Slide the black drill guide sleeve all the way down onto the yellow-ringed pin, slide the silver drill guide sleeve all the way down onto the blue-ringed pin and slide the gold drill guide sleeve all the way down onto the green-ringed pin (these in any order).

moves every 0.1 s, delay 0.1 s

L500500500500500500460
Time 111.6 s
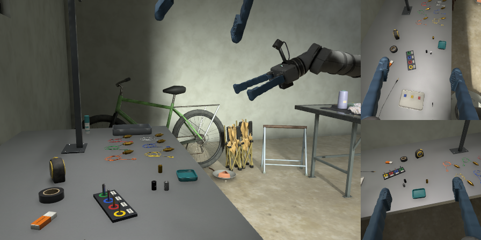C511 R547522484409541491487494599124e682501526 L509486382465567566594523526124e544472262

L499505504500498500460
L497513511500496499460
L493526522501492497500
L490537531501488496460
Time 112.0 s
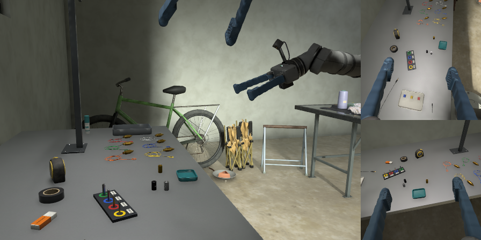C511 R547522484409541491487494599124e682501526 L508488384464567565593522529095e542474263

L488545538501485496460
L488549542501483496460
L488550544502482496460
L488551544502482496479
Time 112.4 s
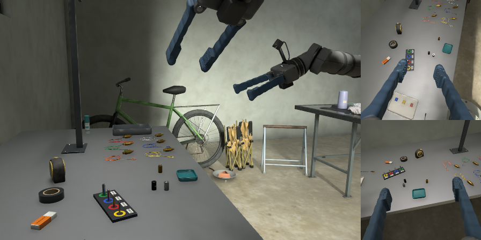C511 R547522484409541491487494599124e682501526 L504502395458568560589517543041e529487276

L489547540501483496500
L491539534501486497500e480515543
L492532528501489498500e481485530
L493528525501490498500e480457522
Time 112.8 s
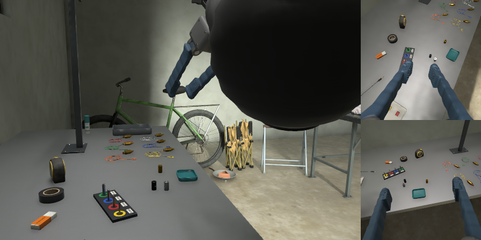C511 R547522484409541491487494599124e682501526 L500517408451569553580512558034e519499294

L493528523501491498500e479440523
L493528523501491497500e479432529
L492528521501491497500e482431536
L492530522501490496500e485431547
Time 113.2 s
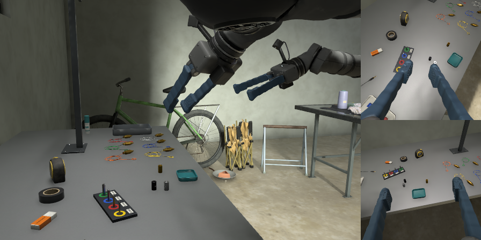C511 R547522484409541491487494599124e682501526 L498526416447569549574510567034e512484302

L490537528500488496500e488433565
L488544533500485495500e491446580
L486549538500483495500e494471586
L486551539501481495500e497500581
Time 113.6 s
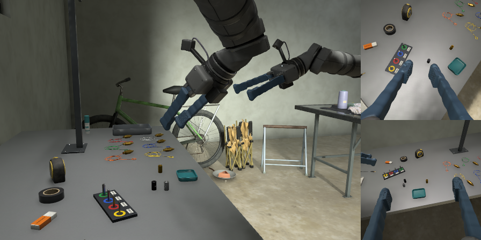C511 R547522484409541491487494599124e682501526 L495538426444571542564506576034e507463321

L487552539502480494500e499522573
L487553538502480494500
L488551535501484495500
L488549531501490497500
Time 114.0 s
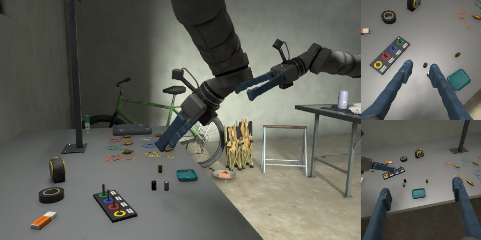C511 R547522484409541491487494599124e682501526 L489555438440574530546501589034e506466346

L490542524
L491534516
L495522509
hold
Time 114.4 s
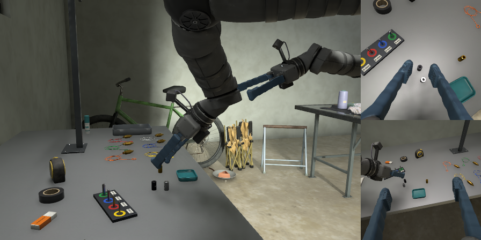C511 R547522484409541491487494599124e682501526 L486568446439575527541500591034e508477358

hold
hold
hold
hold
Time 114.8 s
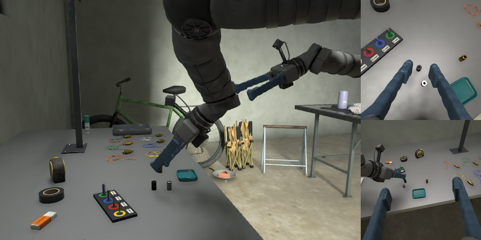C511 R547522484409541491487494599124e682501526 L485570447440575527541500591034e508480358

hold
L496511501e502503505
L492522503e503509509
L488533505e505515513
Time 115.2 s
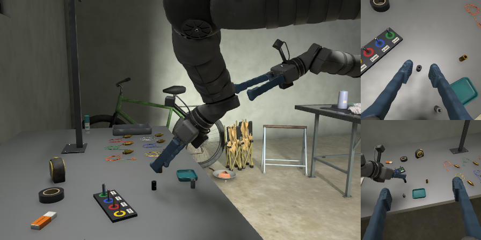C511 R547522484409541491487494599124e682501526 L485571447440575527541500591034e508480358

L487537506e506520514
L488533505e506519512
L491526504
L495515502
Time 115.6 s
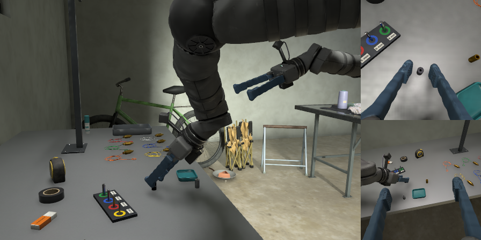C511 R547522484409541491487494599124e682501526 L481582449440575527541500591034e510485363

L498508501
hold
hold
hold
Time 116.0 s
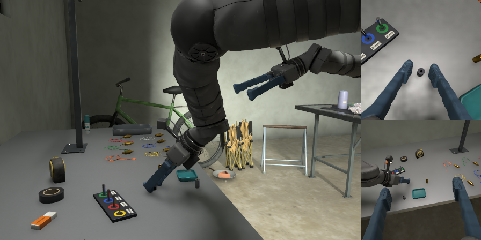C511 R547522484409541491487494599124e682501526 L480585449440575527541500591034e510488363

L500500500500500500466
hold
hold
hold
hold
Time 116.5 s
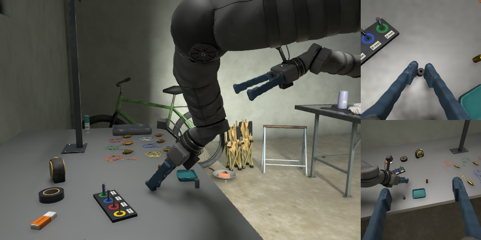C511 R547522484409541491487494599124e682501526 L480585449440575527541500591013e510488363

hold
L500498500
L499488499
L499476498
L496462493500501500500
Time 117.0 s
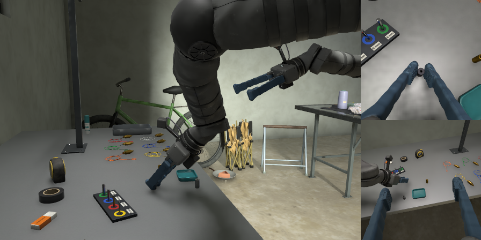C511 R547522484409541491487494599124e682501526 L480583449439575527541500591012e510488363

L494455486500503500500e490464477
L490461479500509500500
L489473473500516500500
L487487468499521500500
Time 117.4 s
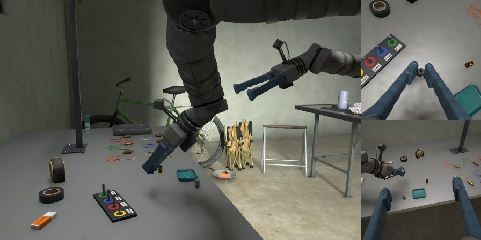C511 R547522484409541490487494599124e682501526 L478570444441575531546500589012e508478357

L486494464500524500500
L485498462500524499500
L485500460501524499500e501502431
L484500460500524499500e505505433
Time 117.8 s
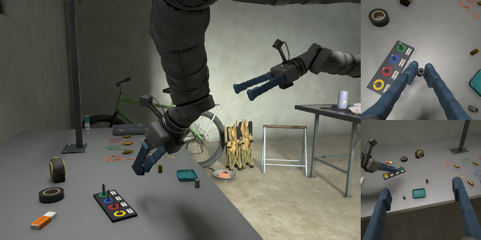C511 R547522484409541490487494599124e682501526 L474568433451575544567500574012e505474337

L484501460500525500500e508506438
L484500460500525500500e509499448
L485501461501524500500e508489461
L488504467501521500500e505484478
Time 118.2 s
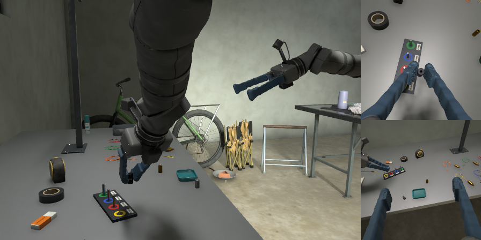C511 R547522484409541490487494599124e682501526 L469569420465576555585500553012e508475316

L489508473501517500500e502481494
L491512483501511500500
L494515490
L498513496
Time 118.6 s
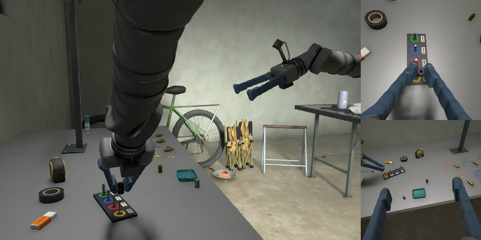C511 R547522484409541491487494599124e682501526 L466572411476575562593499537012e509470311

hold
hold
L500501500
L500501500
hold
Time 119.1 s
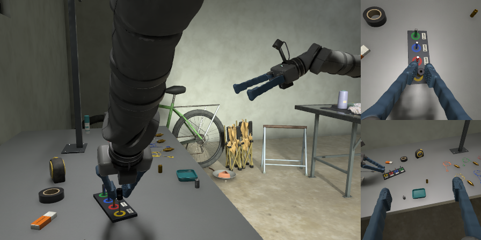C511 R547522484409541491487494599124e682501526 L466574411476575562593500536012e508471313

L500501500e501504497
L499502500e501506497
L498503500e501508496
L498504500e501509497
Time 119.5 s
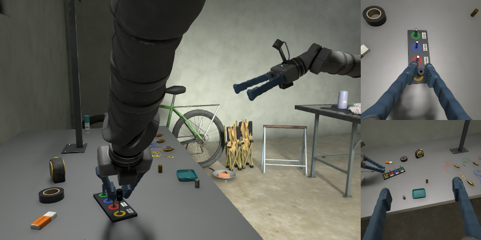C511 R547522484409541491487494599124e682501526 L465575410476575562593499536012e509472312

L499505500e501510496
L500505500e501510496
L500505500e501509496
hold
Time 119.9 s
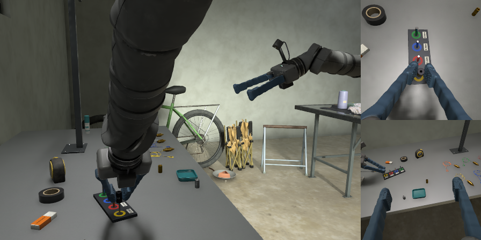C511 R547522484409541491487494599124e682501526 L465576411476575562593499536012e509475311

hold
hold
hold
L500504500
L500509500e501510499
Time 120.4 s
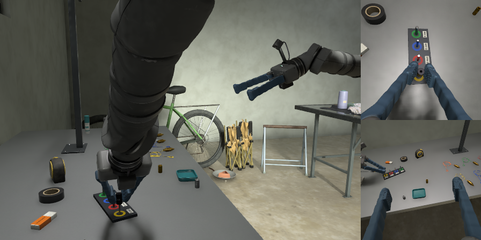C511 R547522484409541491487494599124e682501526 L465577411476575562593499536012e509477311

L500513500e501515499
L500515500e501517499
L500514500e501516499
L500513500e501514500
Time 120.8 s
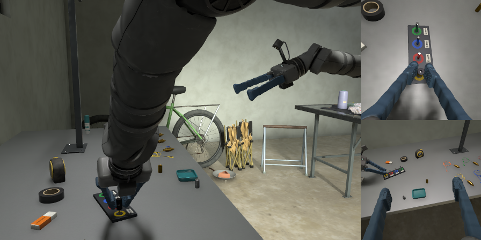C511 R547522484409541491487494599124e682501526 L465581411476575562593500536012e509480311

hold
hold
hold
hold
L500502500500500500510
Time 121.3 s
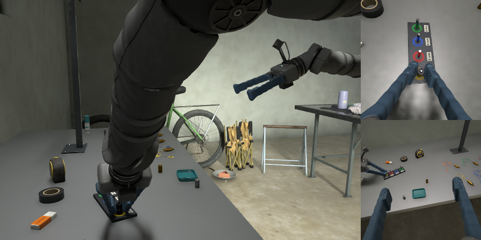C511 R547522484409541491487494599124e682501526 L465583411476575562593500536012e510484310

L500502500500500500508
hold
hold
hold
hold
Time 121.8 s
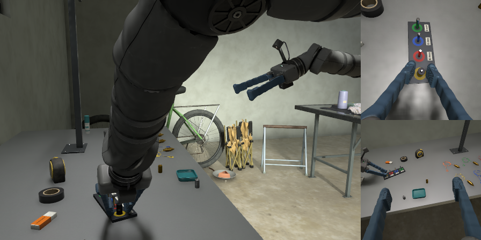C511 R547522484409541491487494599124e682501526 L465584411476575562593500536022e510484311

L500493500
L500482500e503496490
L502470503500502500513e503492487
L507463510500506500500
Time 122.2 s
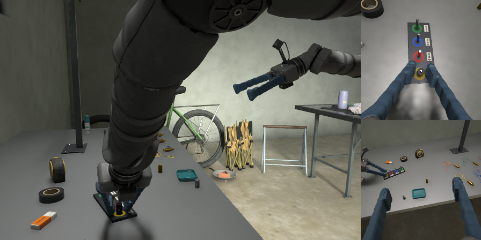C511 R547522484409541491487494599124e682501526 L465582411476575562593500536020e510483310

L514468520500512500500
L522480529500518500500
L527492536500522500500
L530499540500525500500
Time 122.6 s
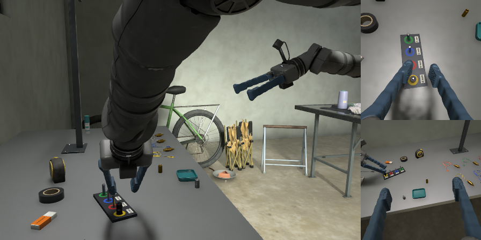C511 R547522484409541491487494599124e682501526 L468572415482575564596500527033e510481308

L530501541501526500500
L531501541501526500500
L531502541501526500500
L531502541501525500500
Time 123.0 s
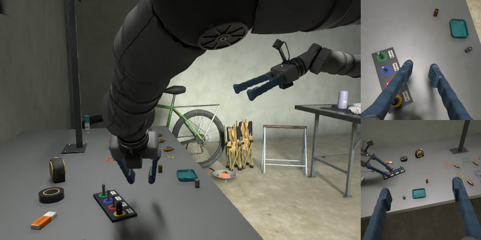C511 R547522484409541491487494599124e682501526 L478572429501575566600500499033e508487317

L529502538501524500500
L526502534501522500500
L520501526501517500500
hold
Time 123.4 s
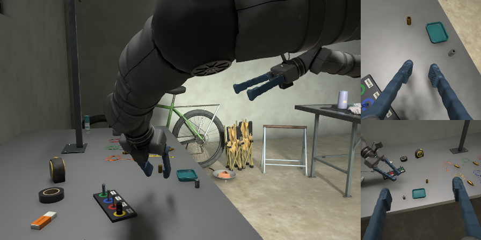C511 R547522484409541491487494599124e682501526 L487572441519574564596500472033e507492329

L505500507
hold
hold
hold
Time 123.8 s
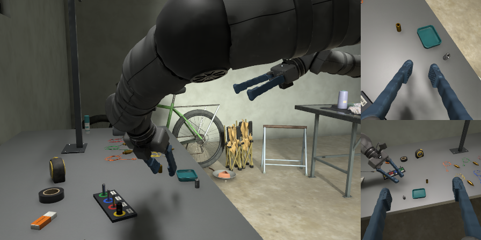C511 R547522484409541491487494599124e682501526 L490572445525574563593500464033e507494334

L511500502
L524501505
L541502508
L550503511e498491500
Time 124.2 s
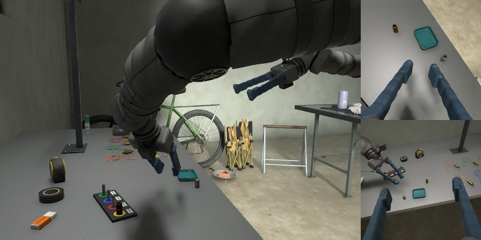C511 R547522484409541491487494599124e682501526 L494573446524574563593500464033e507494334

L551506512
L545512513
L532521513
L520528513
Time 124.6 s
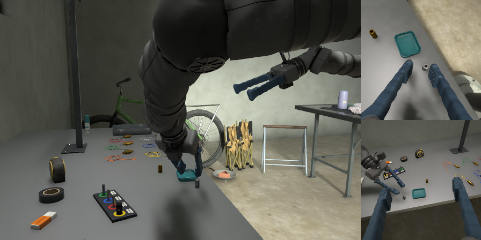C511 R547522484409541491487494599124e682501526 L509575450524574563593500464033e507492334

L510529512
L505524509
L502515506
hold
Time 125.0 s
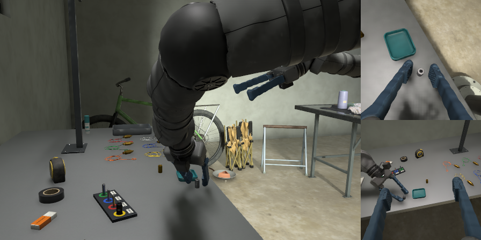C511 R547522484409541491487494599124e682501526 L513584454525574563593500464033e508497340

hold
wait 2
L501500500500500500466
hold
hold
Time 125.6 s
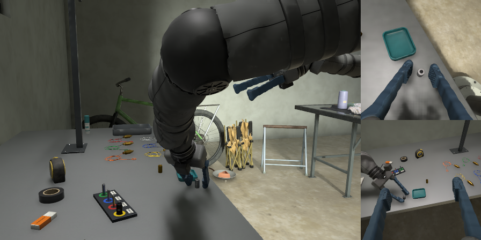C511 R547522484409541491487494599124e682501526 L513585455524574563593500464033e509498340

hold
hold
hold
L499494500
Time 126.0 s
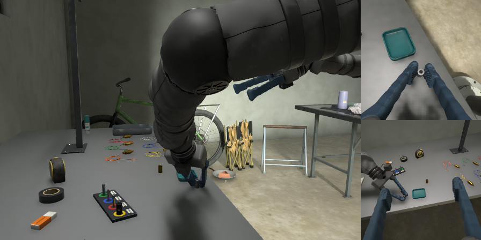C511 R547522484409541491487494599124e682501526 L513585455524574563593500464012e509498340

L498484499
L494469497
L488456495
L476455489500496500500
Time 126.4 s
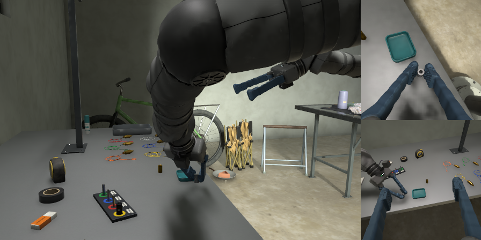C511 R547522484409541491487494599124e682501526 L512579454524574563593500464012e508495339

L461466483499491500500
L448480477499487500500
L440492474500485499500
L436497472500485500500
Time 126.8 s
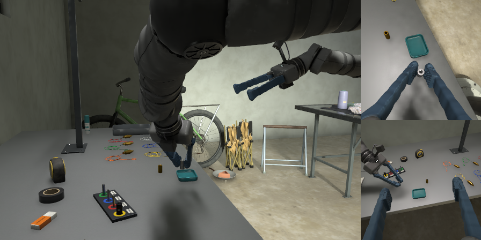C511 R547522484409541491487494599124e682501526 L500569448518575564596500473012e506488333

L435500471500484500500
L435500471500484500500
L435500472500484500500e501499487
L436500472500484501500
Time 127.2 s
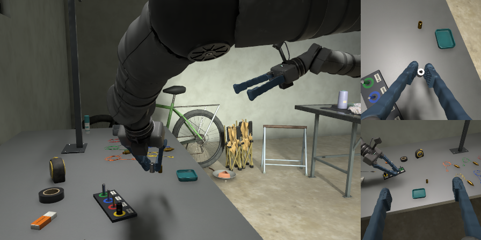C511 R547522484409541491487494599124e682501526 L479568439507574567600499490012e507488326

L439500473500485501500
L447503476500487501500
L458509481500490501500
L471514487500493501500
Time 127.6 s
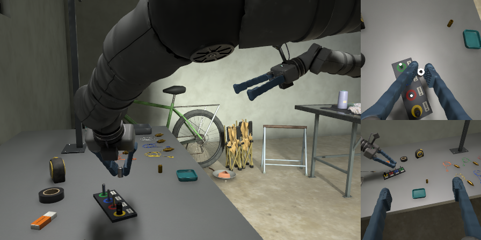C511 R547522484409541491487494599124e682501526 L461568430496574567600499506012e507489323

L484518493
L493515497
L498510499500499500500
L500504500
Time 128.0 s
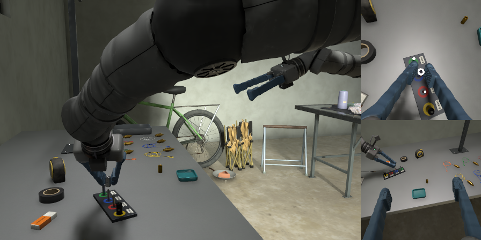C511 R547522484409541491487494599124e682501526 L455574428493574567599500511012e508492324

hold
hold
hold
L500501501
L499502501
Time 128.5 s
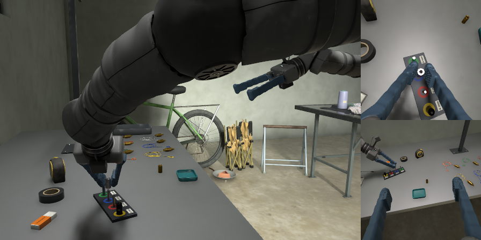C511 R547522484409541491487494599124e682501526 L455574428493574567599500511012e508493324

L499504502
L500505501
L500505500
L500505500
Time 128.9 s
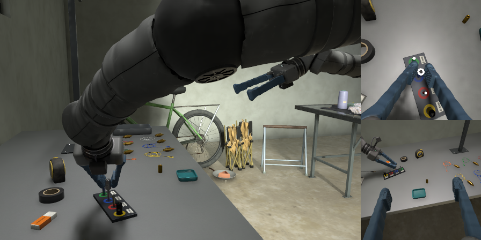C511 R547522484409541491487494599124e682501526 L455575428493574567599500511012e508494325

hold
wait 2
L500498500
L500493500
L500490500
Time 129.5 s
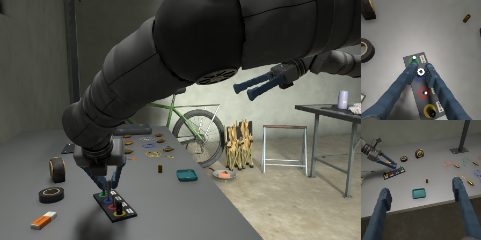C511 R547522484409541491487494599124e682501526 L455576428493574567599500511012e508494325

L500490500
L500495500
L500499500
L500502500
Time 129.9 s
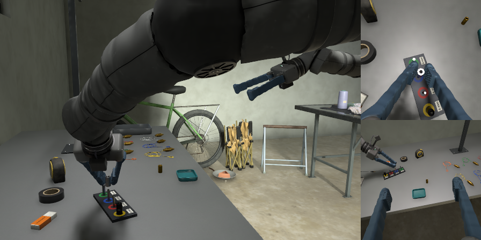C511 R547522484409541491487494599124e682501526 L455573428493574567599500511012e508492324

L500504500
hold
hold
hold
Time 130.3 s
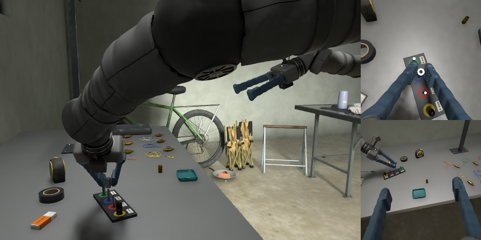C511 R547522484409541491487494599124e682501526 L455574428493574567599500511012e508493325

hold
L500502500
L500503499
L500504499
L500505499
L500505500
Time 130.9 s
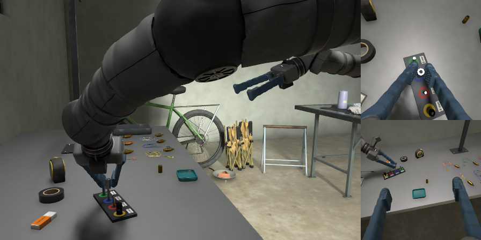C511 R547522484409541491487494599124e682501526 L455575428493574567599500511012e508494325

L500505500
hold
hold
L500501500
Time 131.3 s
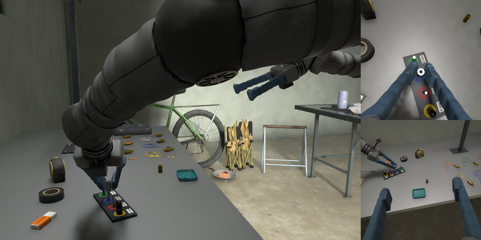C511 R547522484409541491487494599124e682501526 L455576428493574567599500511012e508495325

hold
hold
L500504500
L500509499
L500513499
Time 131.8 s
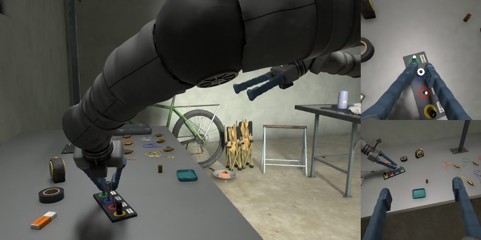C511 R547522484409541491487494599124e682501526 L455577428493574567599500511012e508495325

L500515500
L500515500
L500513500
hold
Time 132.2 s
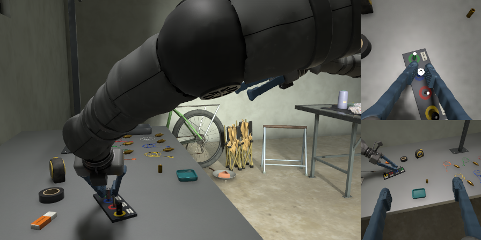C511 R547522484409541491487494599124e682501526 L455582428493574567599500511012e509498327

hold
hold
L500501499500500500510
L500501500500500500508
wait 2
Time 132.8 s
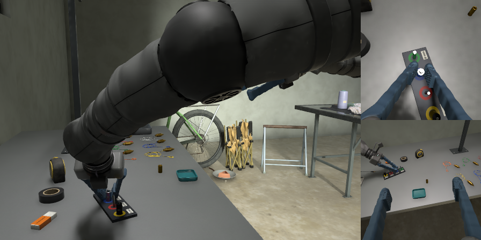C511 R547522484409541491487494599124e682501526 L455583428493574567599500511012e509499327

hold
hold
L500498500
L500488500
L501476502500500500513
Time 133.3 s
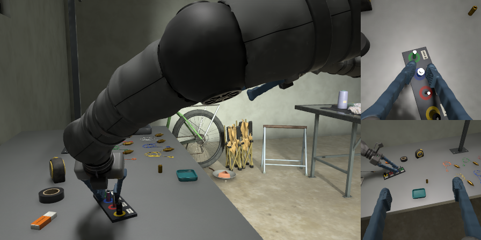C511 R547522484409541491487494599124e682501526 L455583428493574567599500511020e509499327

L506465512500501500500
L515463526500503500500
L524474543500505500500
L531487555501506500500e496491535
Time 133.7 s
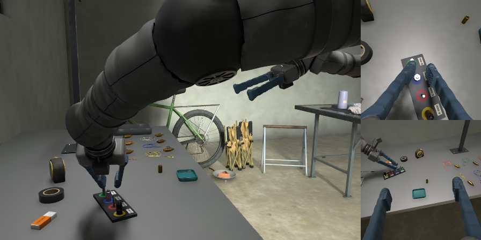C511 R547522484409541491487494599124e682501526 L456574431493574567599500510021e508493326

L535497562501506500500
L536501564501506500500
L536501564501506500500
L536503564501507500500
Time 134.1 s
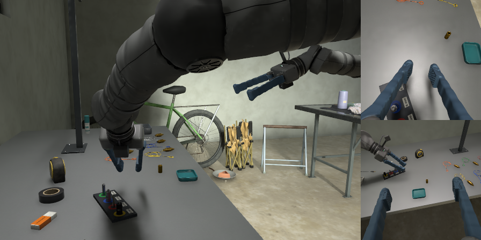C511 R547522484409541491487494599124e682501526 L466571450497573568600500504033e507491339

L535503563502507500500
L533503559502506500500
L528502550501505500500
L523501539501503500500
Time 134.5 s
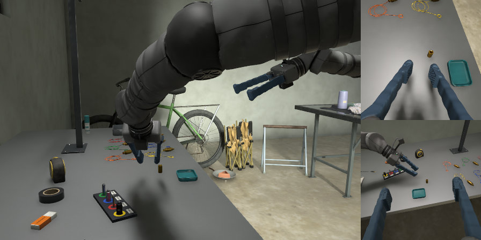C511 R547522484409541491487494599124e682501526 L477572470503572569600500496033e509495355

L514501525
hold
hold
hold
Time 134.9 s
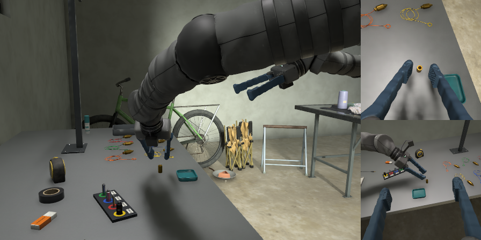C511 R547522484409541491487494599124e682501526 L483572480505572569600500493033e512496364

hold
L500509503
L500518507
L501527510
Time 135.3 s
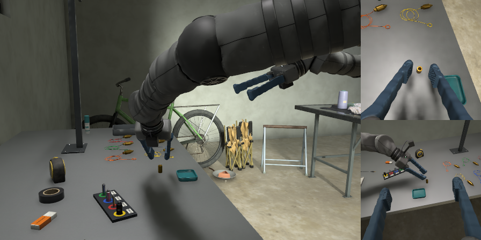C511 R547522484409541491487494599124e682501526 L483573481505572569600500493033e513497365

L501530512
L500527511
L501522508
L500513505
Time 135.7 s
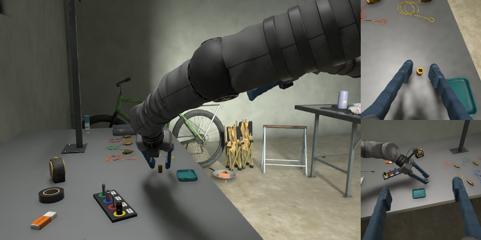C511 R547522484409541491487494599124e682501526 L483582485505572569600499493033e517504371

hold
hold
hold
hold
L500500500500501500466
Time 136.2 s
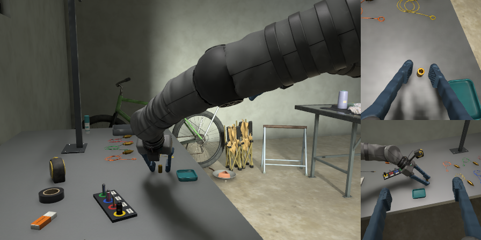C511 R547522484409541491487494599124e682501526 L483585486505572569600500493033e519506374

hold
hold
hold
hold
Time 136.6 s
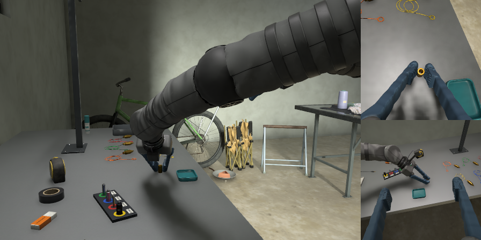C511 R547522484409541491487494599124e682501526 L483585486506572569600500492013e520506374

hold
L499493499
L499481499
L495466494500499500500
L491453486500498500500
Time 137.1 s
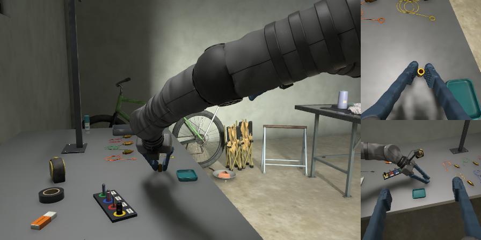C511 R547522484409541491487494599124e682501526 L483583485505572569600500493012e519505373

L480455472500495500500
L470467458500493500500
L463484447500490499500e481478451
L459494441500489499500
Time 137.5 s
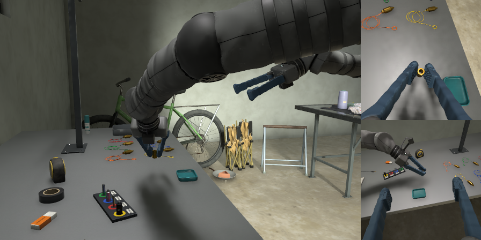C511 R547522484409541490487494599124e682501526 L478569478501572570600501497012e511494362

L457498439500488499500
L457500438500488500500
L456500439500488500500
L458500440500489500500
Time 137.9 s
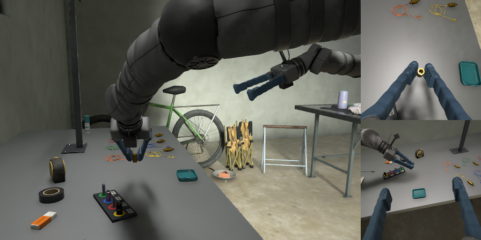C511 R547522484409541490487494599124e682501526 L465568459493572569599500510012e507490346

L462503446500490500500
L469508456499491500500
L478513470
L487517483
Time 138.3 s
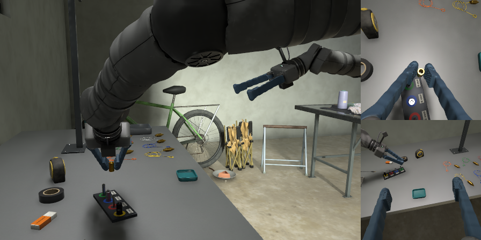C511 R547522484409541490487494599124e682501526 L453569440485572568598500522012e507490333

L494516492500498500500
L498511498
hold
L500502500
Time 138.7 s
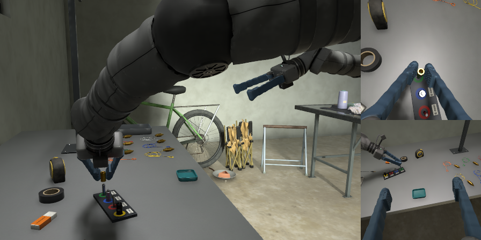C511 R547522484409541491487494599124e682501526 L449574436483572567597500525012e507493332

hold
hold
L501501500
L501503500
L501504500
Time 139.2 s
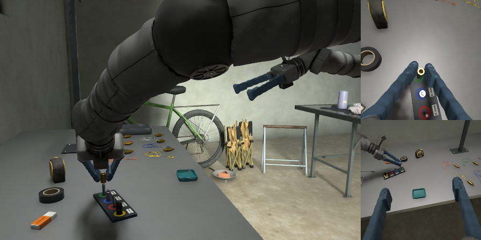C511 R547522484409541491487494599124e682501526 L449574436482572567597500525012e507493332

L500505500
L500505500
L500505500
hold
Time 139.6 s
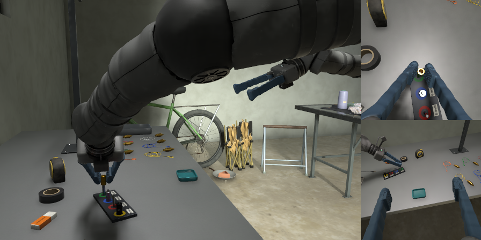C511 R547522484409541491487494599124e682501526 L449576436482572567597500525012e508494332

hold
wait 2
L500505500
L500509500
L500513500
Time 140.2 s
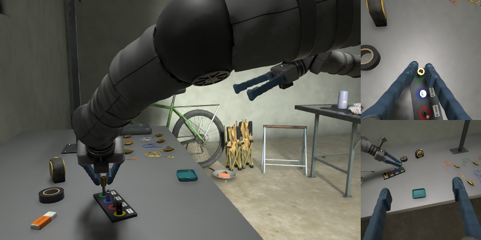C511 R547522484409541491487494599124e682501526 L449577436482572567597500525012e508495332

L500514500
L500514500
L500513500
hold
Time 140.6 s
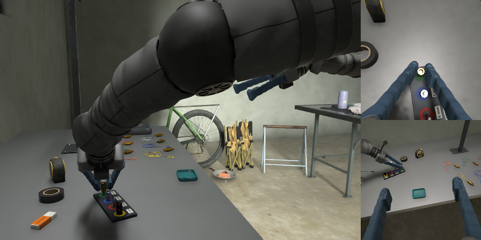C511 R547522484409541491487494599124e682501526 L449581436482572567597500525012e508498334

L500504500
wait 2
L500501500500500500510
L500501500500500500508
hold
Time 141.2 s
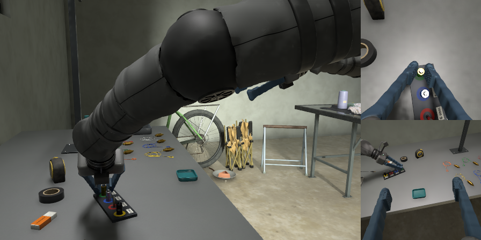C511 R547522484409541491487494599124e682501526 L449583436482572567597500525012e509500334

hold
hold
hold
L500498500
L500488500
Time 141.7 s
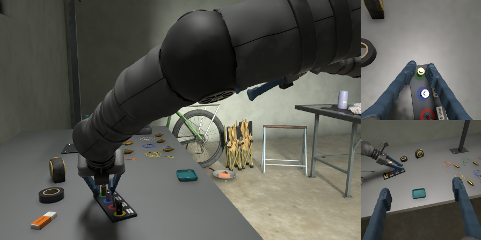C511 R547522484409541491487494599124e682501526 L449583436482572567597500525020e509500334

L500474499500500500540
L502457493500500500540
L503445485500500500540
L506443473500501500540
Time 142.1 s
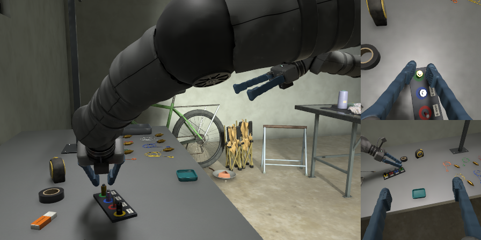C511 R547522484409541490487494599124e682501526 L450575435482572567597500526020e508495332

L508448465500501499540e500458455
L509458465500501499529e503466458
L508467471e504474466
L506480481e504486478
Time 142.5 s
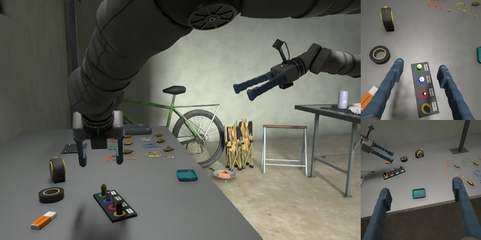C511 R547522484409541490487494599124e682501526 L452558425482572568597500525070e507481319

Le502494489
hold
hold
hold
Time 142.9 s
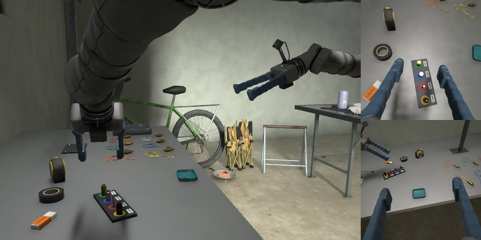C511 R547522484409541491487494599124e682501526 L453554422483572568597500525070e508478313

hold
hold
hold
hold
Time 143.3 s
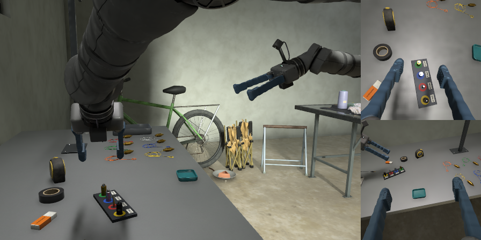C511 R547522484409541491487494599124e682501526 L453554422483572568597500525070e508478313

hold
hold
hold
hold
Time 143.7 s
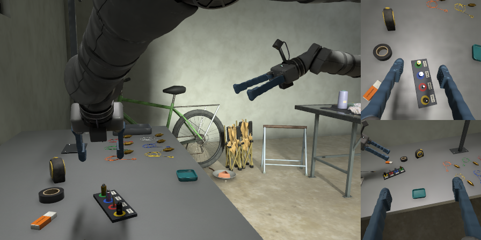C511 R547522484409541491487494599124e682501526 L453554422483572568597500525070e508478313

done
